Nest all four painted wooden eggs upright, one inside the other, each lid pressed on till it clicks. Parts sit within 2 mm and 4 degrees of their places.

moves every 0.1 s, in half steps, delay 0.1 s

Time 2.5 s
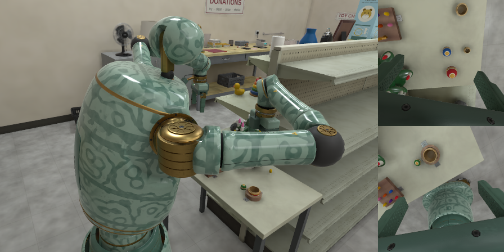C525 R566612446500600500529500404110e577568375 L515614546501600499470501595110e445546559

hold
L498492500
L498482500
R498498500 L500468500
L500454500
L500452498502500500500
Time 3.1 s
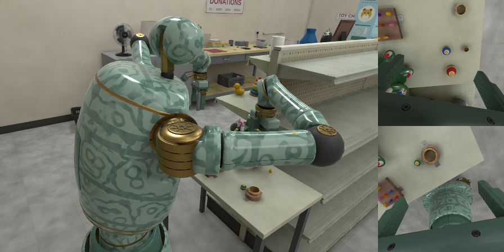C525 R566612446500600500529500404110e577568375 L515608546501600499470501595110e444541557

L498462498
L498478500
hold
hold
hold
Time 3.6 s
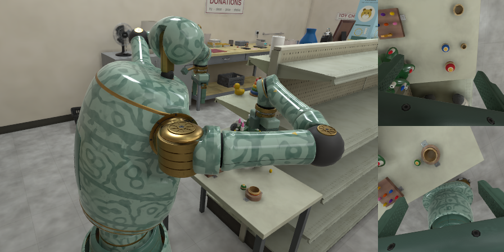C525 R566612446500600500529500404110e577568375 L515602546500600500470500595110e444537555

B499500497
B498500488
B496500476
B494500465
B492500454
B490500444
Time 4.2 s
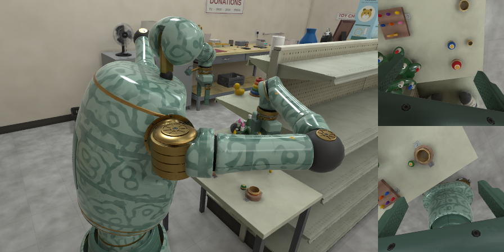C525 R566612436500600500522500402110e570568363 L523603540500600500478500597110e455538554

B488500435
B487500429
B486500423
B486500421
B486501419
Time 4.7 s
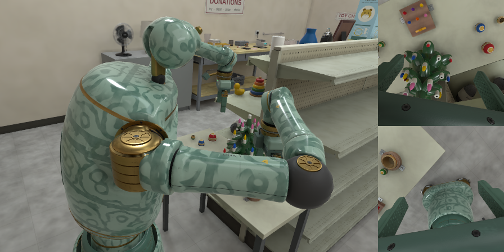C525 R559612402500600500493500400110e544568332 L547603513500600500506500600110e483538547

B486501420
B486500422
B487500426
B488500433
B489500440
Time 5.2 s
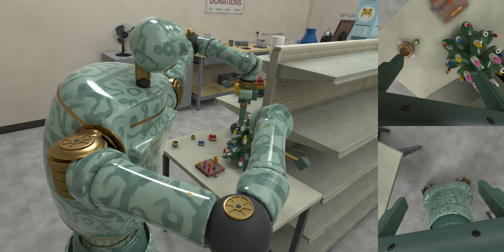C525 R545612373500600501469501405110e510568308 L561602484500600500531500595110e510537531

B491500450
B493500460
B495500471
B497500483
hold
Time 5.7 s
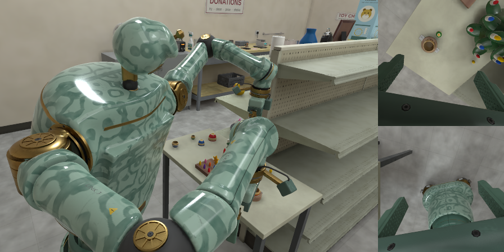C525 R533612358500600500454501411110e491568300 L566603466500600500545500589110e521537522

hold
hold
hold
hold
L507512507500488500460
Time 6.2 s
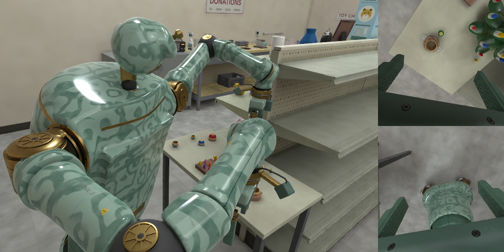C525 R533612358500600500454500411110e491568300 L566603466501600500544500590110e521538522

L514526516500474500460
L522536522500458500460
L526540525500444498460
L526540525500436498460
L524536523500434500488e511498493
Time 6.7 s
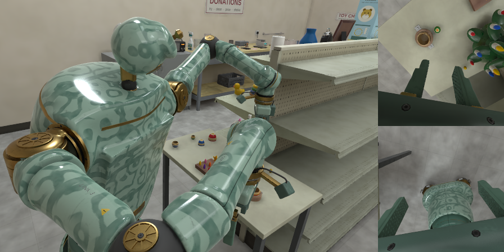C525 R533612358500600500454500411110e491568300 L571612471500600500506500600028e523538521

L522532520500434500500e511496491
L520530520500434498500e511492487
L518530518500434498500e511490487
L516528518500434498500e514492485
L516528518500436498500
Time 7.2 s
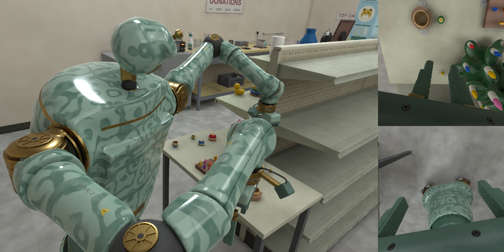C525 R533612358500600500454500411110e491568300 L577621476500600500443500582026e526536518

L518526516500436500500
L518526516500434500500
L516526516500434498500
L516528518500434498500
L516528518500436498500
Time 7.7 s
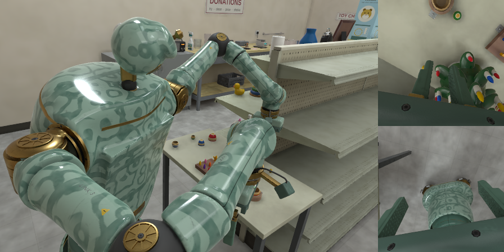C525 R533612358500600500454500411110e491568300 L582629481500600500406500535026e531534513

L518530518500434498500
L520530518500434498500
L520532520500434500500
L522534520500436500500
L526538523500436498500
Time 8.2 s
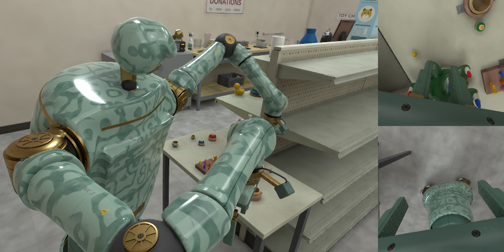C525 R533612358500600500454500411110e491568300 L588638486499600500403499476026e537535507

L529544527500438498500
L537558534500452498500
L542572541500468498500
L544580541500484498500
L540578538
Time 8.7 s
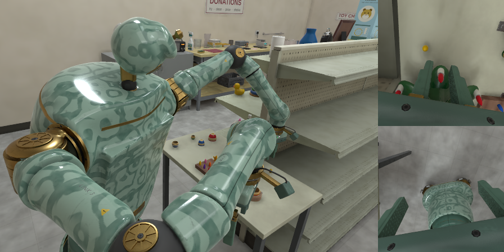C525 R533612358500600500454500411110e491568300 L598653494500600500416499446026e547548505

L527562527
L514542516
L506520505
hold
hold
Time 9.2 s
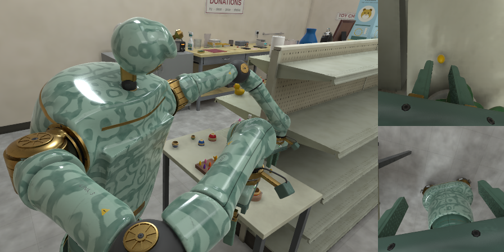C525 R533612358500600500454500411110e491568300 L602663498500600500416500446026e550558504

L500498502500500500500
hold
L498500500
hold
L500508496
L504518496
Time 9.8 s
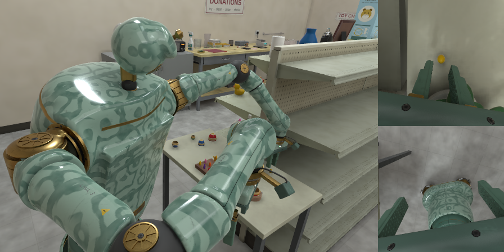C525 R533612358500600500454500411110e491568300 L602663498500600500416500446026e551558503

L504524496
L500522498
L498512500
L498504500
L500500500
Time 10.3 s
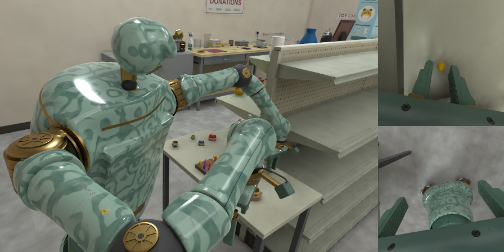C525 R533612358500600500454500411110e491568300 L602668497500600500416500446026e552562502

L500500500
hold
L498498500500500500497
L498498500500500500496
hold
L500500500500500500497
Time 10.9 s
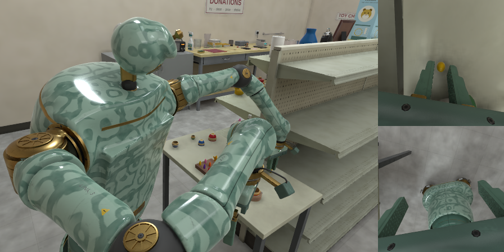C525 R533612358500600500454500411110e491568300 L602669497500600500416500446022e552562502

hold
L500498500500500500497
hold
L500498500500500500497
hold
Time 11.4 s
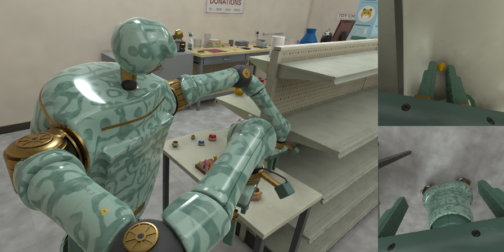C525 R533612358500600500454500411110e491568300 L602669497500600500416500446013e552562502

L498498500500500500497
hold
hold
L500500502
hold
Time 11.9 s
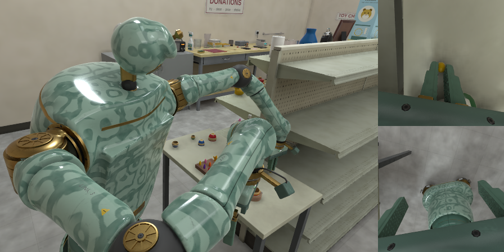C525 R533612358500600500454500411110e491568300 L602669497500600500416500446011e552562502

L498500500500500500496
L498498500500500500509
L500498500500500500497
hold
hold
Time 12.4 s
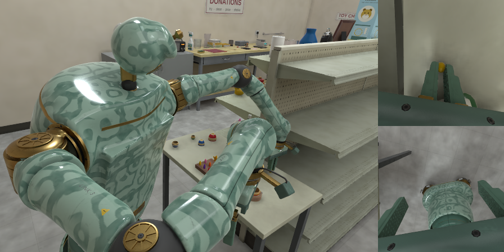C525 R533612358500600500454500411110e491568300 L602669497500600500416500446010e552562502

hold
hold
hold
L498498500
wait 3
L498482500
L498460500
L494430501500502500500
L491408505
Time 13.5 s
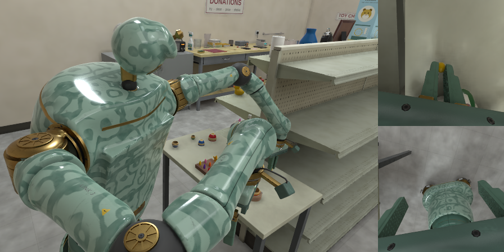C525 R533612358500600500454500411110e491568300 L602663497500600500416500446010e550556504

L485394510500502500500
L478388514500504500500
L474386515
L472388517500504502500
L470388519502504502500
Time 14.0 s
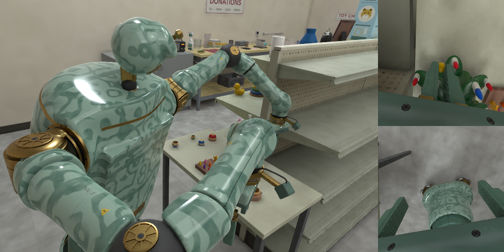C525 R533612358500600500454500411110e491568300 L597635500501600500414500449010e536539511

L468388521502504502500
L465390525500504502500
L461394528500504502500
L452398535500506502500
L444404540e424464512
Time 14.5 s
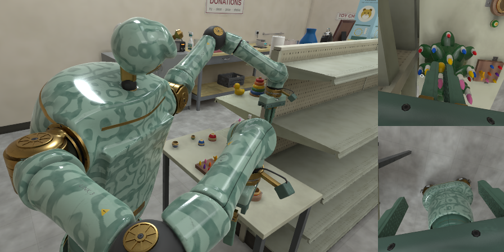C525 R533612358500600500454500411110e491568300 L589607506501600500412500452010e519524513

L432424551500504502500e419482526
L425444563502506502500e412498535
L418474570502506502500e413512539
L414500574500506502500e414518533
L414524574500506502500e423516524
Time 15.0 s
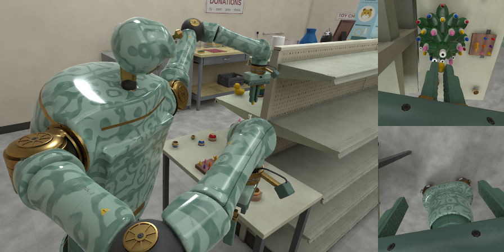C525 R533612358500600500454500411110e491568300 L568594523501600500410501457010e497524522

L416538572502506502500e432512515
L420548570502506502500
L423554568500506502500
L425560565500506502500
L427564563502506500500
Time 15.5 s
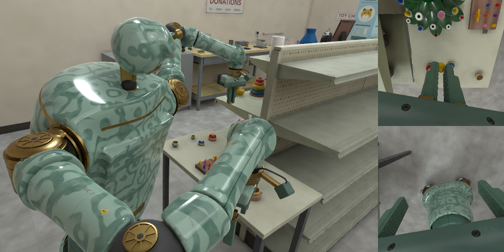C525 R533612358500600500454500411110e491568300 L549605539500600499408500462010e480530526

L431568561502506500500e454542517
L431570561e458546518
L433570561500504502500e462546516
L431570561500504502500e467546513
L434570559500504500500e469548511
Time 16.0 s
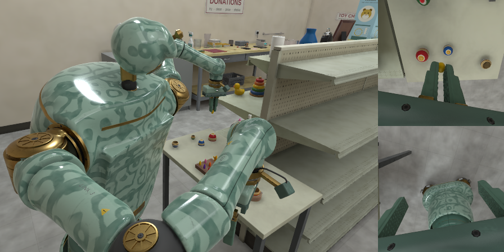C525 R533612358500600500454500411110e491568300 L531624555500600499406500466010e469542530

L436572558502504500500e471550511
L440576554502504500500e477554512
L444584551e485560512
L456590540500504500500e493562511
L469588529e501560512
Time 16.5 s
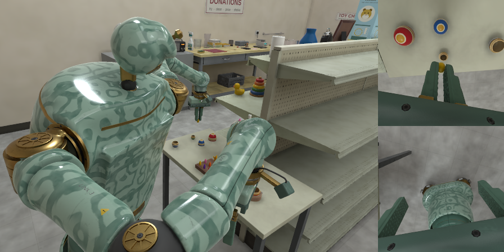C525 R533612358500600500454500411110e491568300 L515648570500600499405500469010e464557533

L482570516502502500500e505548509
L493548507e507532507
L498524502
hold
hold
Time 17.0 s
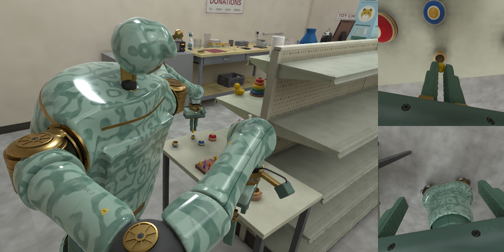C525 R533612358500600500454500411110e491568300 L513659573500600500405500470010e465565535

hold
L502506498
L504516496
L504530496
L502536498
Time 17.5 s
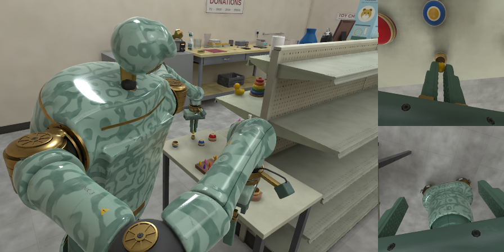C525 R533612358500600500454500411110e491568300 L513664572500600500405500470010e466567535

L500526500
L498512502
L498504500
L500502500500500500516
L500502500
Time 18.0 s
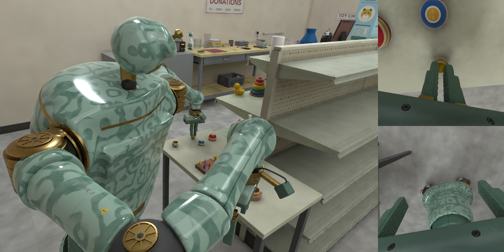C525 R533612358500600500454500411110e491568300 L513667572500600500405500470022e467569536

hold
hold
hold
hold
L498488500
L498476500
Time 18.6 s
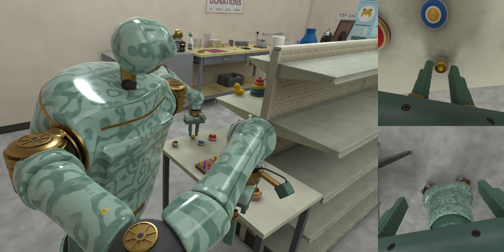C525 R533612358500600500454500411110e491568300 L513666572500600500405500470026e467569536

L500460500
L500452500e488474495
L500456500e488478495
L500468498e490482495
L500484500
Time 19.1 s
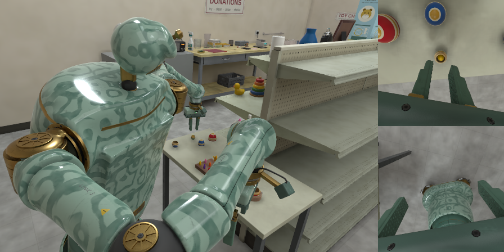C525 R533612358500600500454500411110e491568300 L513656572500600500405500470026e464563534

hold
L500500500
hold
hold
B499502503
B497506508
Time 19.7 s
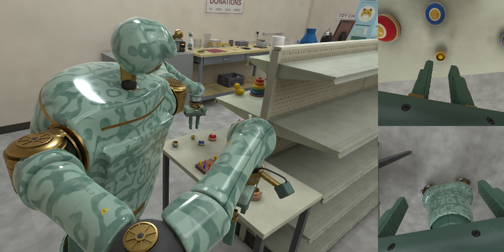C525 R533612359500600500454500411110e491568301 L513655572500600500405500470026e464562535

B495511514
B493515520
B491519527
B489523532
B487527537
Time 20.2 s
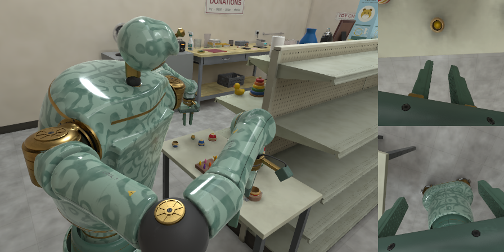C525 R538612379500600500463500407110e501568315 L498655590500600500408500461026e455562546

B485531542
B483534547
B482536551
B481538554
B479541557
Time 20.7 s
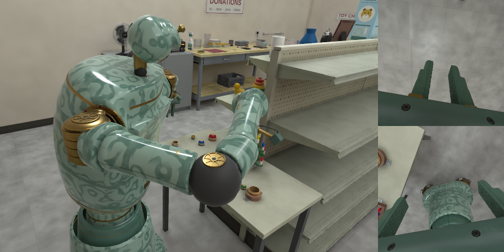C525 R543612416500600500478500402110e517568349 L470656617500600500415500447026e432562568

B478543559
B477544562
B477545563
B477545563
B477545563
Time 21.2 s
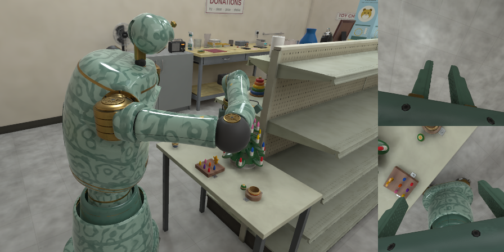C525 R538612472500600500503500400110e529568396 L418656649500600500431500428026e397562591

B476545563
B477545563
B478544561
B479542559
B480539555
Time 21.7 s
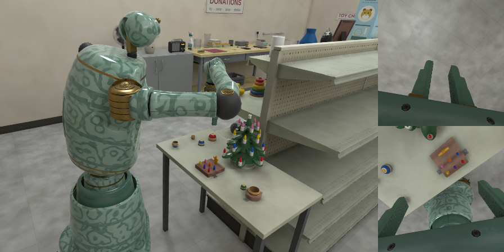C525 R525612516500600500523500403110e531568445 L371656666500600500447500415026e358562605

B481537552
B482535548
B484532544
B486528539
B488525534
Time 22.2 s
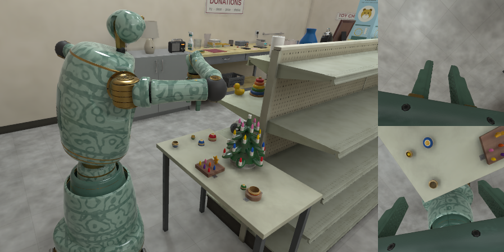C525 R506612550500600500539500408110e524568481 L329656671500600500462500407026e327562609

B491521528
B493517523
B494512517
B496508511
hold
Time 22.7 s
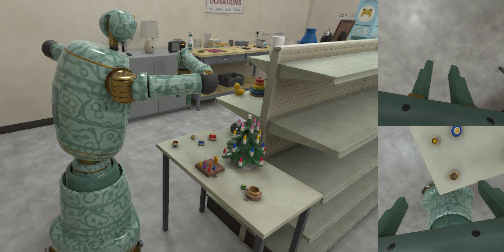C525 R495612565500600500547500411110e519568497 L309656671500600500470500405026e312562610

hold
hold
hold
hold
hold
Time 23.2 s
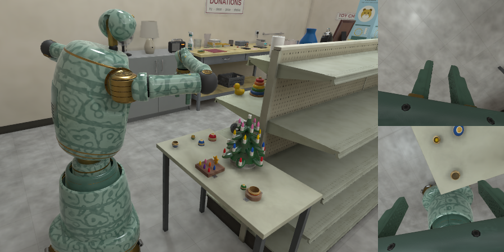C525 R496612565500600500546500411110e519568497 L309656671500600500470500405026e312562610

hold
R505504486500502500460
R513512469500508500460
R528522447500516500460
R535532429500524500473
R541538416500532500500
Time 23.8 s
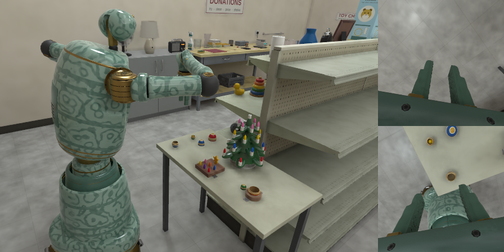C525 R501616555500600501537501407043e521571486 L310656671500600500470500405026e312562610

R544538410500540500500e500534400
R546538408500546500500e490536398
R548540408498550500500
R547540410498554500500
R549540413498556500500
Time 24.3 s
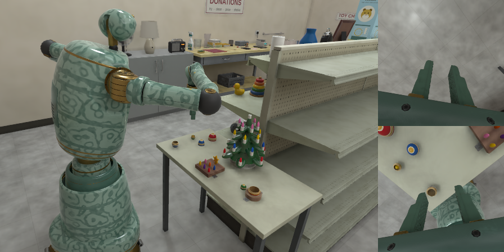C525 R512626533500600500500500400043e519579459 L309656671500600500470500405026e312562610

R551538413500556500500
R553538415500556500500
R555540415500556500500
R559540418498556500500
R561540418498552498500
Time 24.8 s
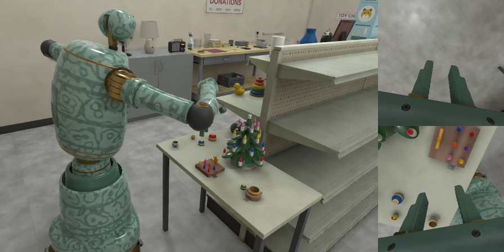C525 R526637511499600501451500413043e509583439 L310656671500600500470500405026e312562610

R563540420498548498500
R564538422500544500500
R566538422500540500500
R566540424500532498500
R568540427500522498500
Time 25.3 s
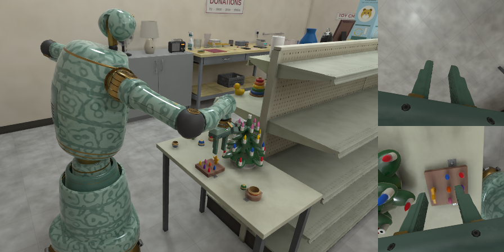C525 R545648488500600500419500442043e503584430 L309656671500600500470500405026e312562610

R570540427500512500500
R570540429
R565544432
R556544441
R540540460
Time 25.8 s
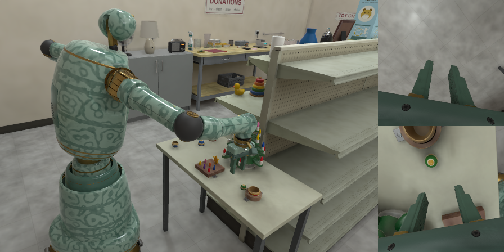C525 R561658471499600500415499447043e504587431 L309656671500600500470500405026e312562610

R522532480
R509518495
R502506498
hold
R500500502500500498500
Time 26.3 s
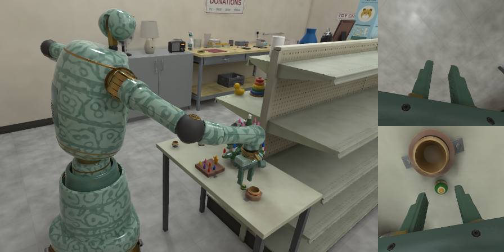C525 R565664466500600500416500446043e504589433 L310656671500600500470500405026e312562610

hold
R500498500
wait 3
R500498500
hold
hold
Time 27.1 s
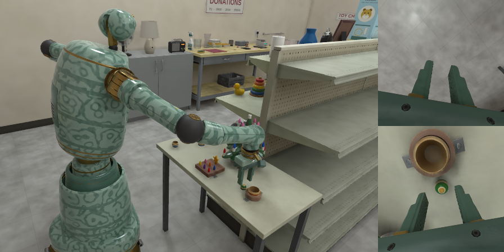C525 R565664467500600500416500446043e504589433 L310656671500600500470500405026e312562610

hold
R498510498
R498520498
R498526498
R498524500
R498516500
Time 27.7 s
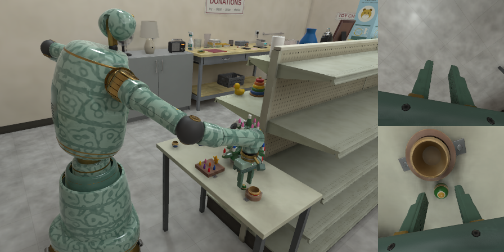C525 R565669466500600500416500446043e504591434 L310656671500600500470500405026e312562610

R500506500
hold
R500500500
R500500500500500500460
R500500500500500500460
R500498500500500500469
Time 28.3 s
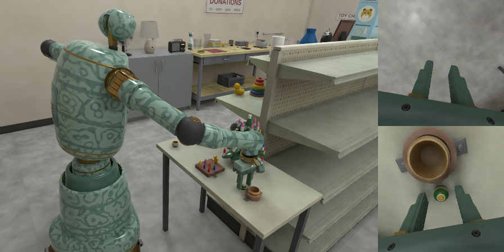C525 R565670466500600500416500446022e504591434 L310656671500600500470500405026e312562610

hold
hold
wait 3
R496484504
R491466509
R477444524
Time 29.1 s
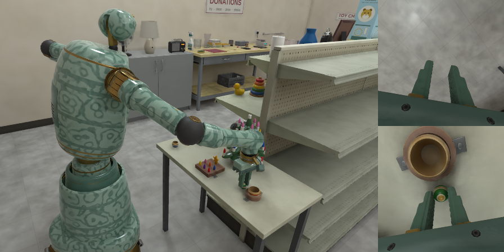C525 R564666467501600500416500446022e504590433 L310656671500600500470500405026e312562610

R464432540
R454422554
R447422561
R445428567
R444436573
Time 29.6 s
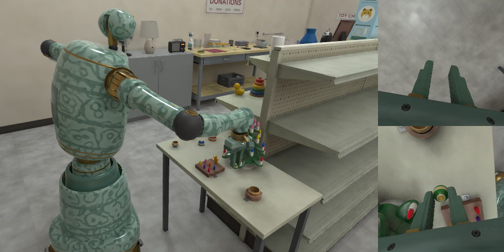C525 R551646483501600500416501446022e503583429 L309656671500600500470500405026e312562610

R445450585
R444464591
R446480597
R449492599
R451504602
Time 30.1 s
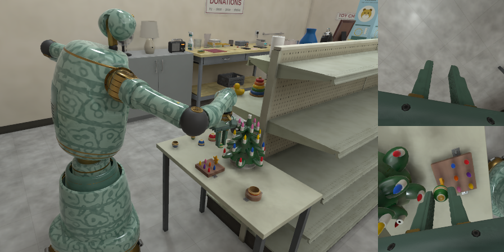C525 R537640508500600500416500446022e509585439 L309656671500600500470500405026e312562610

R455510602
R457516602
R459518602
R459522602500500500500
R461524603
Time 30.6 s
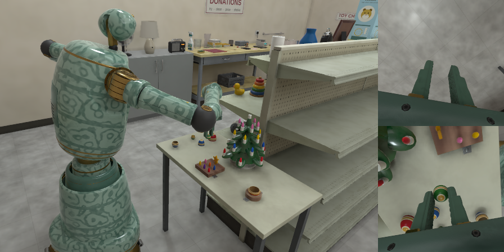C525 R526645535500600499415500447022e517591461 L310656671500600500470500405026e312562610

R463528603e508534597
R463530601e502530597
R463530601e498516596
R466530599e492508598
R468534595
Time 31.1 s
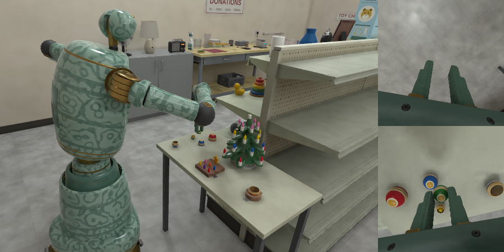C525 R517653561500600499416499446022e517596487 L309656671500600500470500405026e312562610

R471538585e481510583
R480538558e484508559
R489530533
R497518512
hold
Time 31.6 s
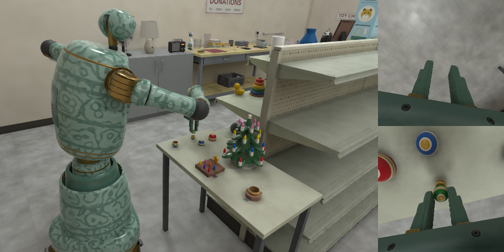C525 R513660573500600500416500446022e513599501 L310656671500600500470500405026e312562610

hold
hold
R500508500
R502516500
R502520498
R500518498
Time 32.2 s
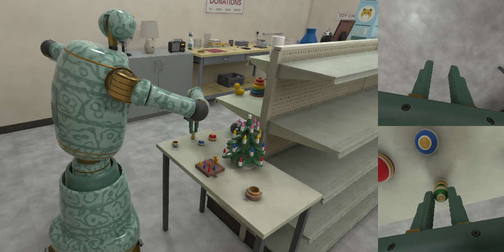C525 R513663573500600500416500446022e513600501 L310656671500600500470500405026e312562610

R500514498
R500508500
R500504500
R498504500
hold
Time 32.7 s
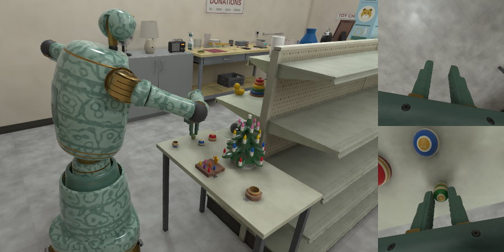C525 R513666572500600500416500446022e512602501 L310656671500600500470500405026e312562610

hold
R500510500
R500516500
R500522500
R500528500
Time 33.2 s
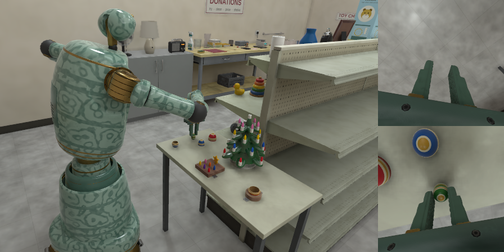C525 R513666572500600500415500447022e512602501 L309656671500600500470500405026e312562610

hold
hold
R500518498
R500508498
R500500498
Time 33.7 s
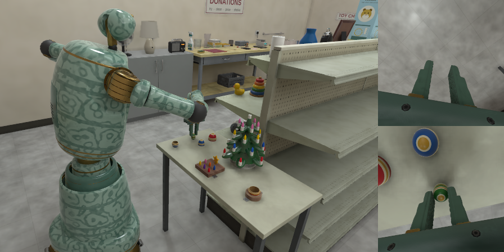C525 R513666573500600500416500446022e512602501 L309656671500600500470500405026e312562610

R500494500
hold
R498494500
hold
hold
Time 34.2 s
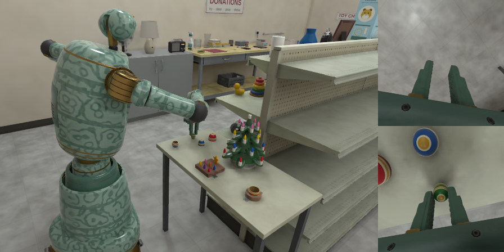C525 R513665573500600500416500446022e512601501 L309656671500600500470500405026e312562610

R486494495
R469488489
R446478478
R427470466e514484477
R419464449
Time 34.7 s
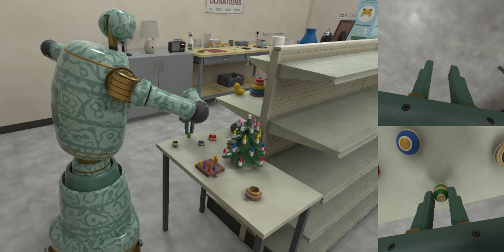C525 R503661568501600501416501447022e514600497 L310656671500600500470500405026e312562610

R424462436
R442468424
R460476419
R476496439
R488512463
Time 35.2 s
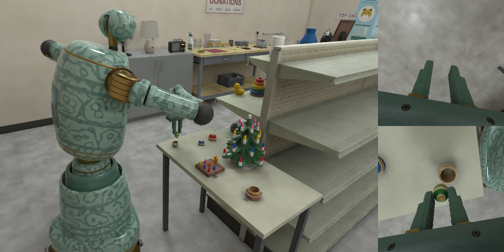C525 R490654551500600501416501446022e517597484 L309655671500600500470500405026e312562610

R496514483
hold
hold
hold
R500514500
R500530500
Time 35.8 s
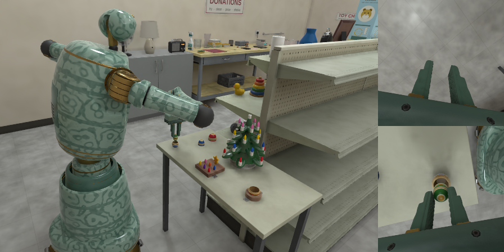C525 R489656549500600500416500446022e517598482 L309656671500600500470500405026e312562610

R498538500
R498534500
R500524500
R500512500
R500504500
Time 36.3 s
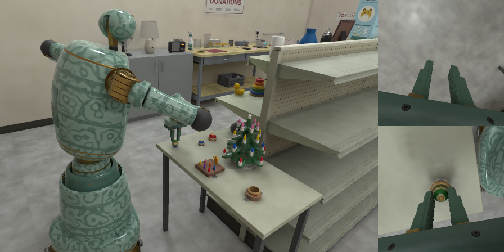C525 R489665549500600500416500446022e515602482 L310656671500600500470500405026e312562610

R500502500500500500515
hold
hold
hold
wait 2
R500484500500500500518
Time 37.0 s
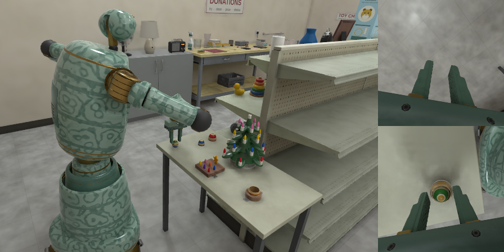C525 R489665549500600500416500446037e515603482 L309656671500600500470500405026e312562610

R508472501
R535470508e506484497
R567476515
R592486522
R606494525
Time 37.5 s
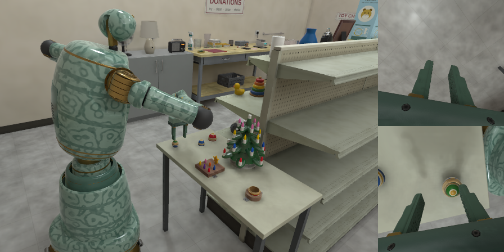C525 R499659551500600500416500446055e517598482 L309656671500600500470500405026e312562610

R610500525
R600506522
R575512518
R545516511
R522512504
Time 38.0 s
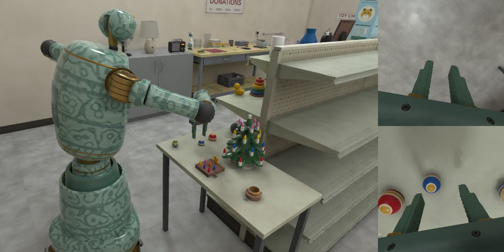C525 R523661557499600500416499446055e518595486 L310656671500600500470500405026e312562610

R506504501
hold
hold
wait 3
R498500500
hold
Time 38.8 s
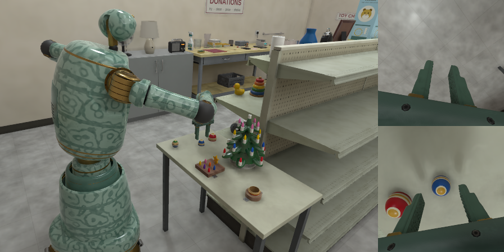C525 R524662557500600500416500446055e518595486 L310656671500600500470500405026e312562610

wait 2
R500516500
R498530500
R498538500
R500534500
R500524500
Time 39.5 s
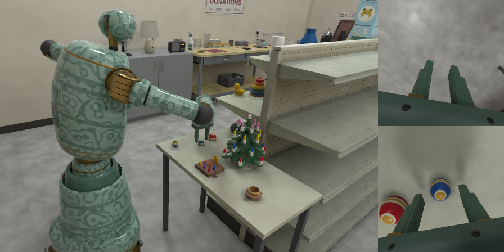C525 R524668558500600500416500446055e516599487 L310656671500600500470500405026e312562610

hold
hold
R498500498500500500460
R498500498500500500460
R500500500500500500460
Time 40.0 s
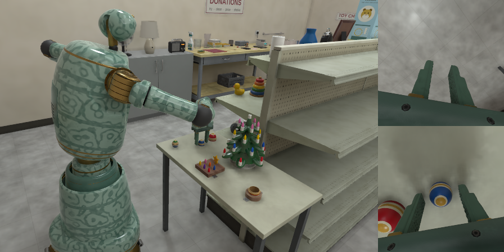C525 R524671557500600500416500446034e516600487 L309656671500600500470500405026e312562610

R500498500
hold
hold
hold
R496488500
R488474501
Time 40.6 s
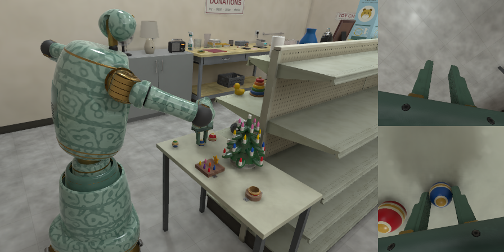C525 R523669557500600500416500446033e516599487 L310656671500600500470500405026e312562610

R465464506
R440462512e502496504
R420464512
R411468505
R411468487
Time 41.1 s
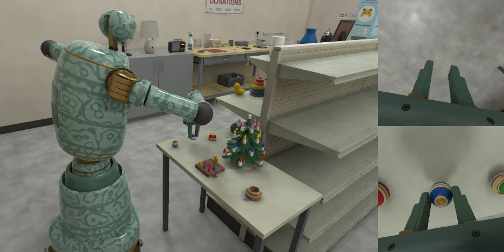C525 R506660559501600500416501446033e517598488 L310656671500600500470500405026e312562610

R415470467
R424476454
R435486451
R456502463
R476514479
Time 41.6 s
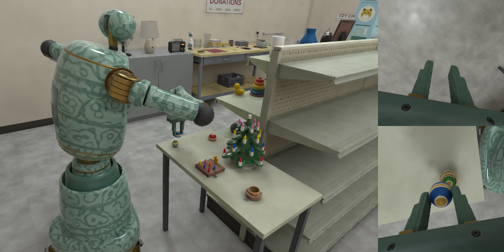C525 R489657549500600500416500446033e517597483 L309656671500600500470500405026e312562610

R491512491
R498504498
hold
hold
R500510500
R500522500
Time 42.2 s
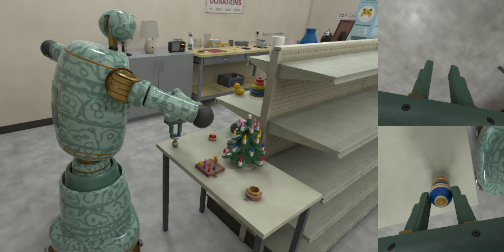C525 R489658549500600500416500446033e517599483 L310656671500600500470500405026e312562610

R500528500
R500526500
R500518500
R500510500
R500506500
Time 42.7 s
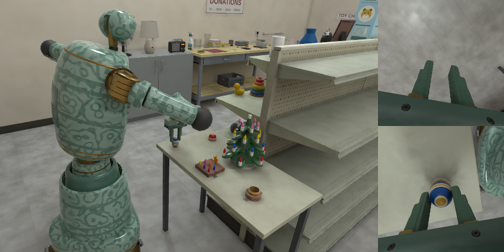C525 R489664549500600500416500446033e516602483 L310656671500600500470500405026e312562610

R500504500
hold
hold
R500508498e494512495
R500516498e492516495
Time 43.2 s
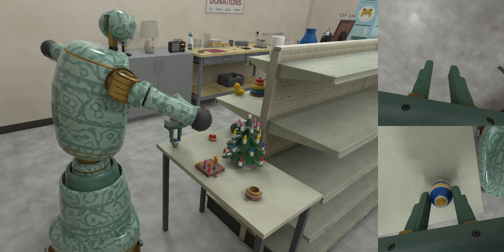C525 R489665549500600500416500446033e515603482 L309656671500600500470500405026e312562610

R500522498e494510497
R500526498e498506500
R500528498e498508500
R500526498e498510500
R500518498e500502500
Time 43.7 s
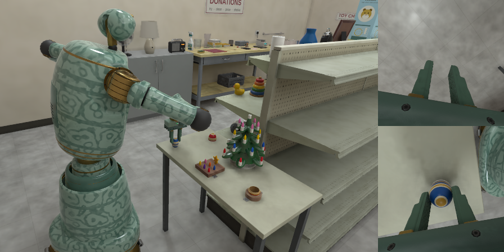C525 R489665549500600500416500446033e515602482 L309656671500600500470500405026e312562610

R500508498e502494500
R500500498
R500494498
hold
hold
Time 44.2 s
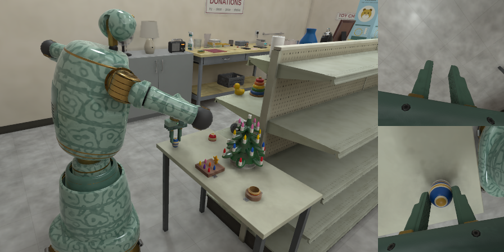C525 R489664549500600500416500446033e516600483 L309656671500600500470500405026e312562610

hold
R505484494
R516470486
R538460466
R558456446
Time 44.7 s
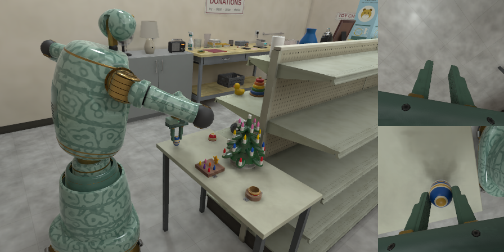C525 R493659546500600500416500446033e518596478 L309656671500600500470500405026e312562610

R571454435
R575456431500500500500
R578458430
R580458428
R580458428
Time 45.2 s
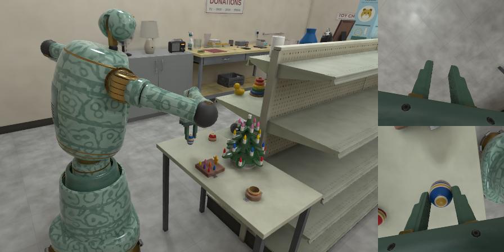C525 R515646526500600501416500446033e517585456 L309656671500600500470500405026e312562610

R580458428
R580460428
R578464428
R578468424
R577474421
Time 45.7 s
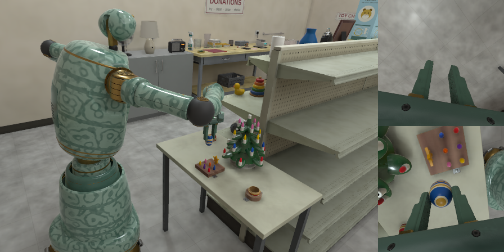C525 R534638508500600500416500446033e511576440 L309656671500600500470500405026e312562610

R577480417
R575488415
R571496413
R570506411
R566518410
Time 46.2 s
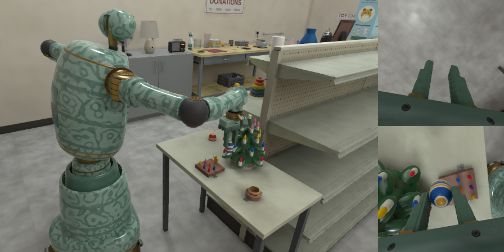C525 R553635486500600501416500446033e506574432 L309656671500600500470500405026e312562610

R560530410
R556538407
R554542409
R549548415
R544550426
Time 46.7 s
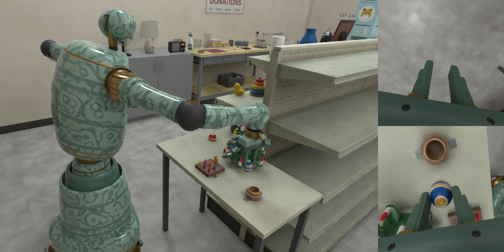C525 R568645462499600500416500446033e505577430 L310656671500600500470500405026e312562610

R531546449
R519536470500500498500
R507522489
hold
hold
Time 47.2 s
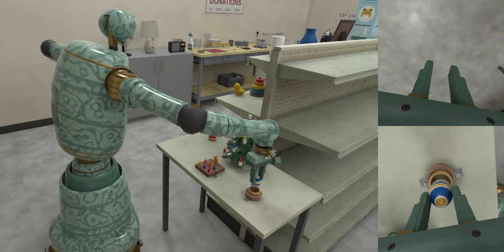C525 R573653454500600500416500446033e506580432 L310656671500600500470500405026e312562610

hold
R498510502
R498522502
R500532502
R500536500
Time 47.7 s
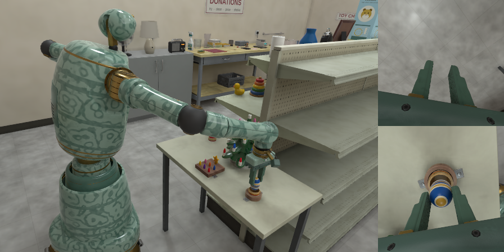C525 R572658455500600500416500446033e506581433 L310656671500600500470500405026e312562610

R500534500
R498528500
R500518500
R500510500
R500504500
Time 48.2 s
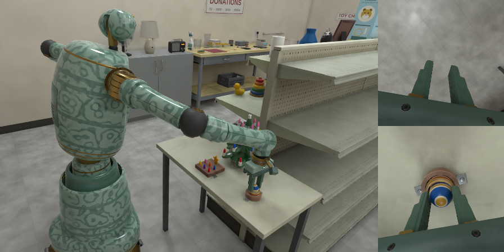C525 R572663455500600500416500446033e507584435 L310656671500600500470500405026e312562610

R498502500500500500515
hold
R500500500
hold
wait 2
R500484500
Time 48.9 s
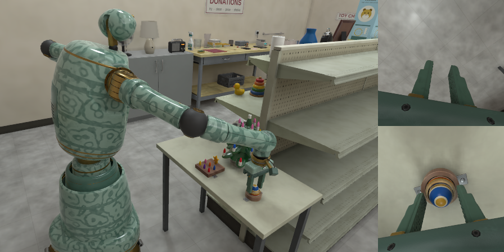C525 R572664455500600500416500446048e507584435 L310656671500600500470500405026e312562610

R498464502500500500517
R493436507
R484418516
R468418537
R452430557
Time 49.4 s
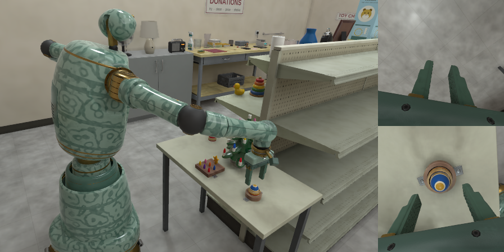C525 R569648459500600500416501446065e504578430 L310656671500600500470500405026e312562610

R442448572
R435460580
R433470584
R433474584
R435478588
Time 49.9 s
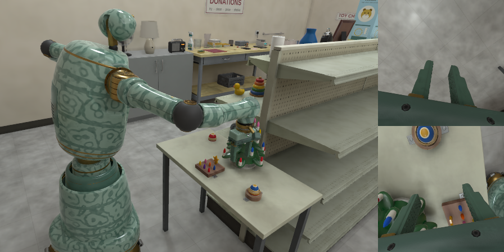C525 R553637479501600500416501447065e502575428 L309656671500600500470500405026e312562610

R438480592e522494524
R442482597
R450486597
R457492602
R465498605
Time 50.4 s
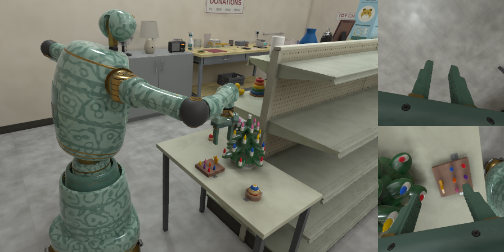C525 R539633504501600500415501447065e510575438 L310656671500600500470500405026e312562610

R475502606
R483506609
R491512608
R499516608
R507520609
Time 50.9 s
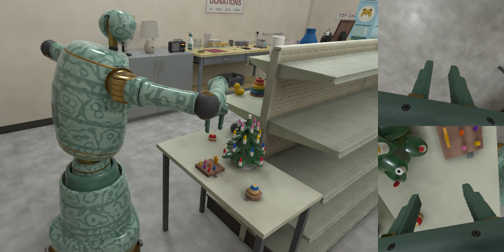C525 R535636533500600500415500447065e520578462 L310656671500600500470500405026e312562610

R513522608
R515524606
R517528604
R518536600
R516546594
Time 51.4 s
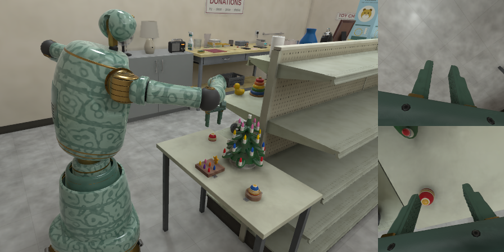C525 R538642558499600500415499447065e520582491 L310656671500600500470500405026e312562610

R514562578
R510574555
R509566531
R505546511
R504524500
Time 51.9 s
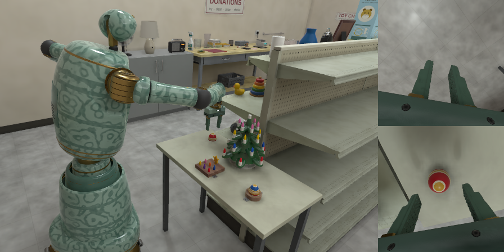C525 R540658574499600500416499447065e514590508 L310656671500600500470500405026e312562610

hold
hold
hold
R500510498
R500524500
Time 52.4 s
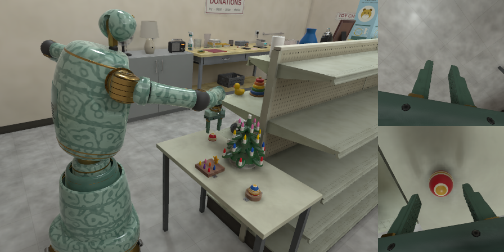C525 R541660574500600501415500447065e514591508 L309656671500600500470500405026e312562610

R500534500
R500538500
R500536498
R500530500
R500518500
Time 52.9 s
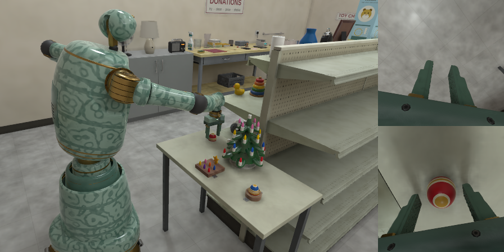C525 R541670574500600500415500447065e511596510 L310656671500600500470500405026e312562610

hold
R500500498
R500500500500500500460
R500500500500500500460
R500498500500500500460
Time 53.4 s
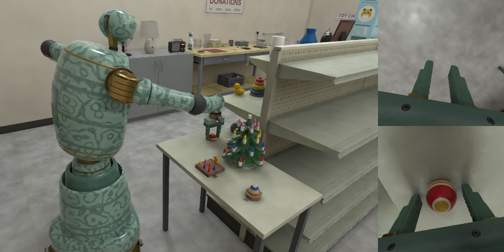C525 R541671574500600500416500447045e511597511 L310656671500600500470500405026e312562610

R500498498500500500490
R500498498500500500490
R498498500500500500490
hold
hold
hold
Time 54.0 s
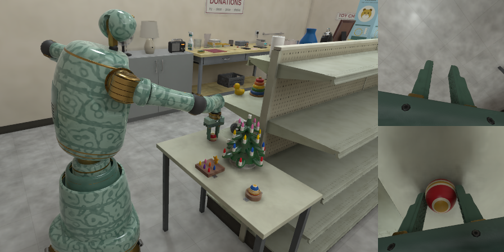C525 R541671574500600500416500447045e511596511 L310656671500600500470500405026e312562610

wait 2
R499486494
R496472483
R492460457
R485456430
R481456412e529482392
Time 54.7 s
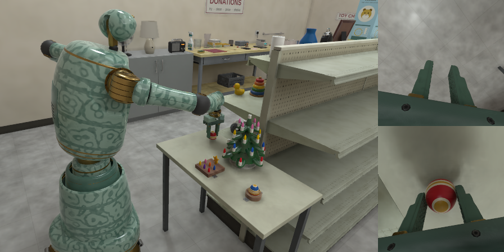C525 R539662563501600501416501446045e516593498 L310656671500600500470500405026e312563610

R478458401e521484390
R478460399
R478462399
R480462397
R482462398
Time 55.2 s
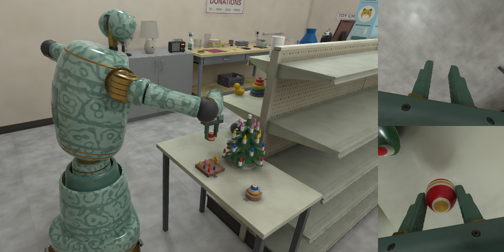C525 R534652537501600501416501446045e519587469 L310656671500600500470500405026e312562610

R489464396
R495468395
R503472394
R511476393
R521482396
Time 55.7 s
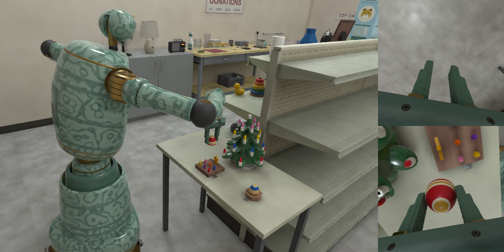C525 R534645513500600501416501447045e513580444 L309656671500600500470500405026e312562610

R531486397
R541492400
R548498402
R556504409
R561508414
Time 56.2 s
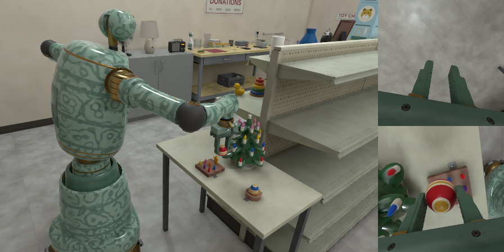C525 R545644487500600501416500446045e503577429 L309656671500600500470500405026e312562610

R567512414
R571514417
R571516419
R571518421
R566522426
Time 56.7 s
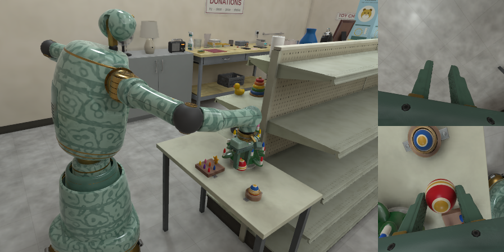C525 R565648463499600501416500447045e503578428 L309656671500600500470500405026e312562610

R559526434
R541528454
R525526474
R511516491
hold
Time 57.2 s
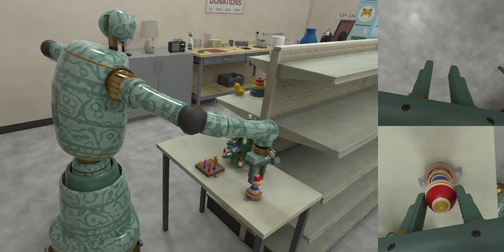C525 R572654454500600500416500446045e506581433 L310656671500600500470500405026e312562610

hold
hold
R500514500
R500530500
R500538500
R500534500
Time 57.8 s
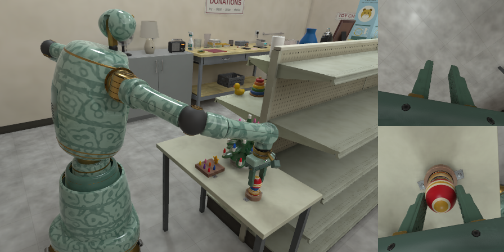C525 R573658455500600500416500446045e507583434 L310656671500600500470500405026e312562610

R500522500
R500512500
R500506502
R498504500
R498502500
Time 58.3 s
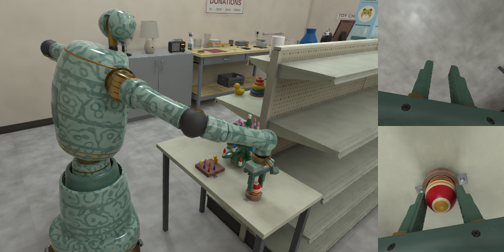C525 R573663455500600500416500447045e507585435 L310656671500600500470500405026e312562610

hold
R500500500
hold
R500502500
R500508500
R500516500
R500522500
R500526500
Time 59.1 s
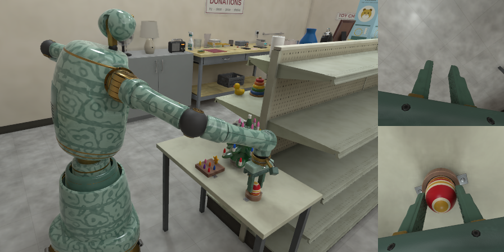C525 R573663455500600500415500447045e507585436 L309656671500600500470500405026e312562610

R500528500
R500526500
R500518500
R498508500
R498500500
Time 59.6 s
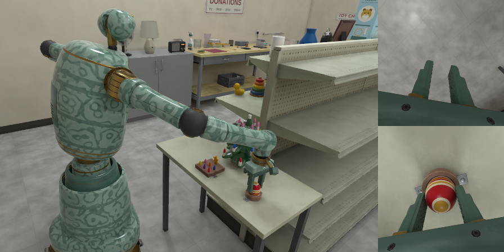C525 R573663455500600500415500447045e507585436 L309656671500600500470500405026e312562610

R500494500
R500492500
hold
hold
hold
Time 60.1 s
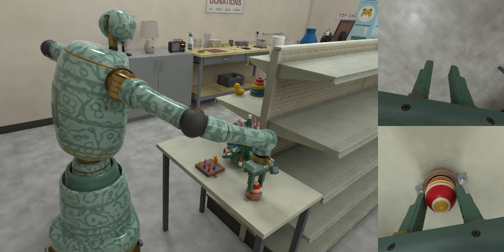C525 R573662455500600500416500446045e507584435 L309655671500600500470500405026e312562610

R500502500
hold
R498504500
R498504500500500500525
hold
hold
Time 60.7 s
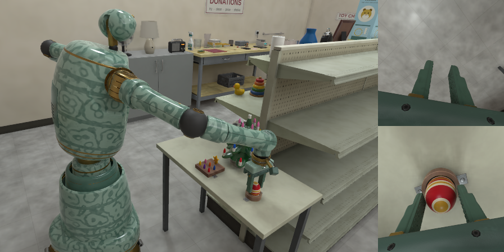C525 R572663455500600500416500446070e507585435 L310656671500600500470500405026e312562610

hold
R500496500
R500486500
R500470500
R500444500
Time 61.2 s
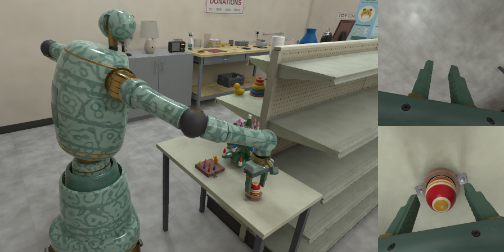C525 R573662455500600500416500446070e507584435 L310656671500600500470500405026e312562610

R500424498
R500414498
R500418500
R500436500
R498458500500500500500
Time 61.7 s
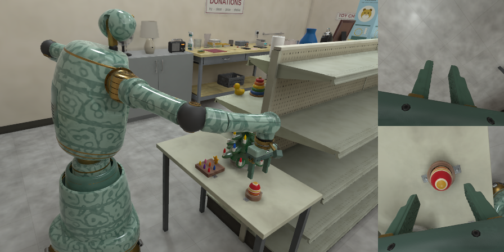C525 R573642455500600500416500446070e505576431 L309656671500600500470500405026e312562610

R498480500
hold
hold
hold
hold
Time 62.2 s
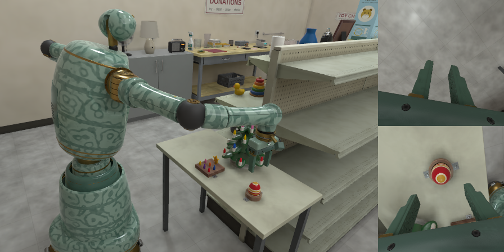C525 R573638455500600500416500446070e505575430 L310656671500600500470500405026e312562610

hold
R500498500
hold
hold
hold
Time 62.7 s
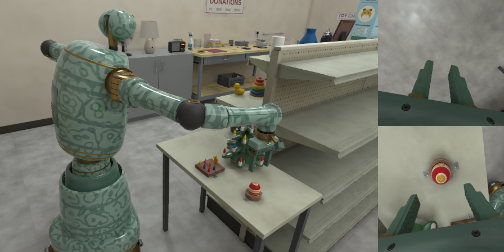C525 R573638455500600500416500446070e505575431 L310656671500600500470500405026e312562610

done
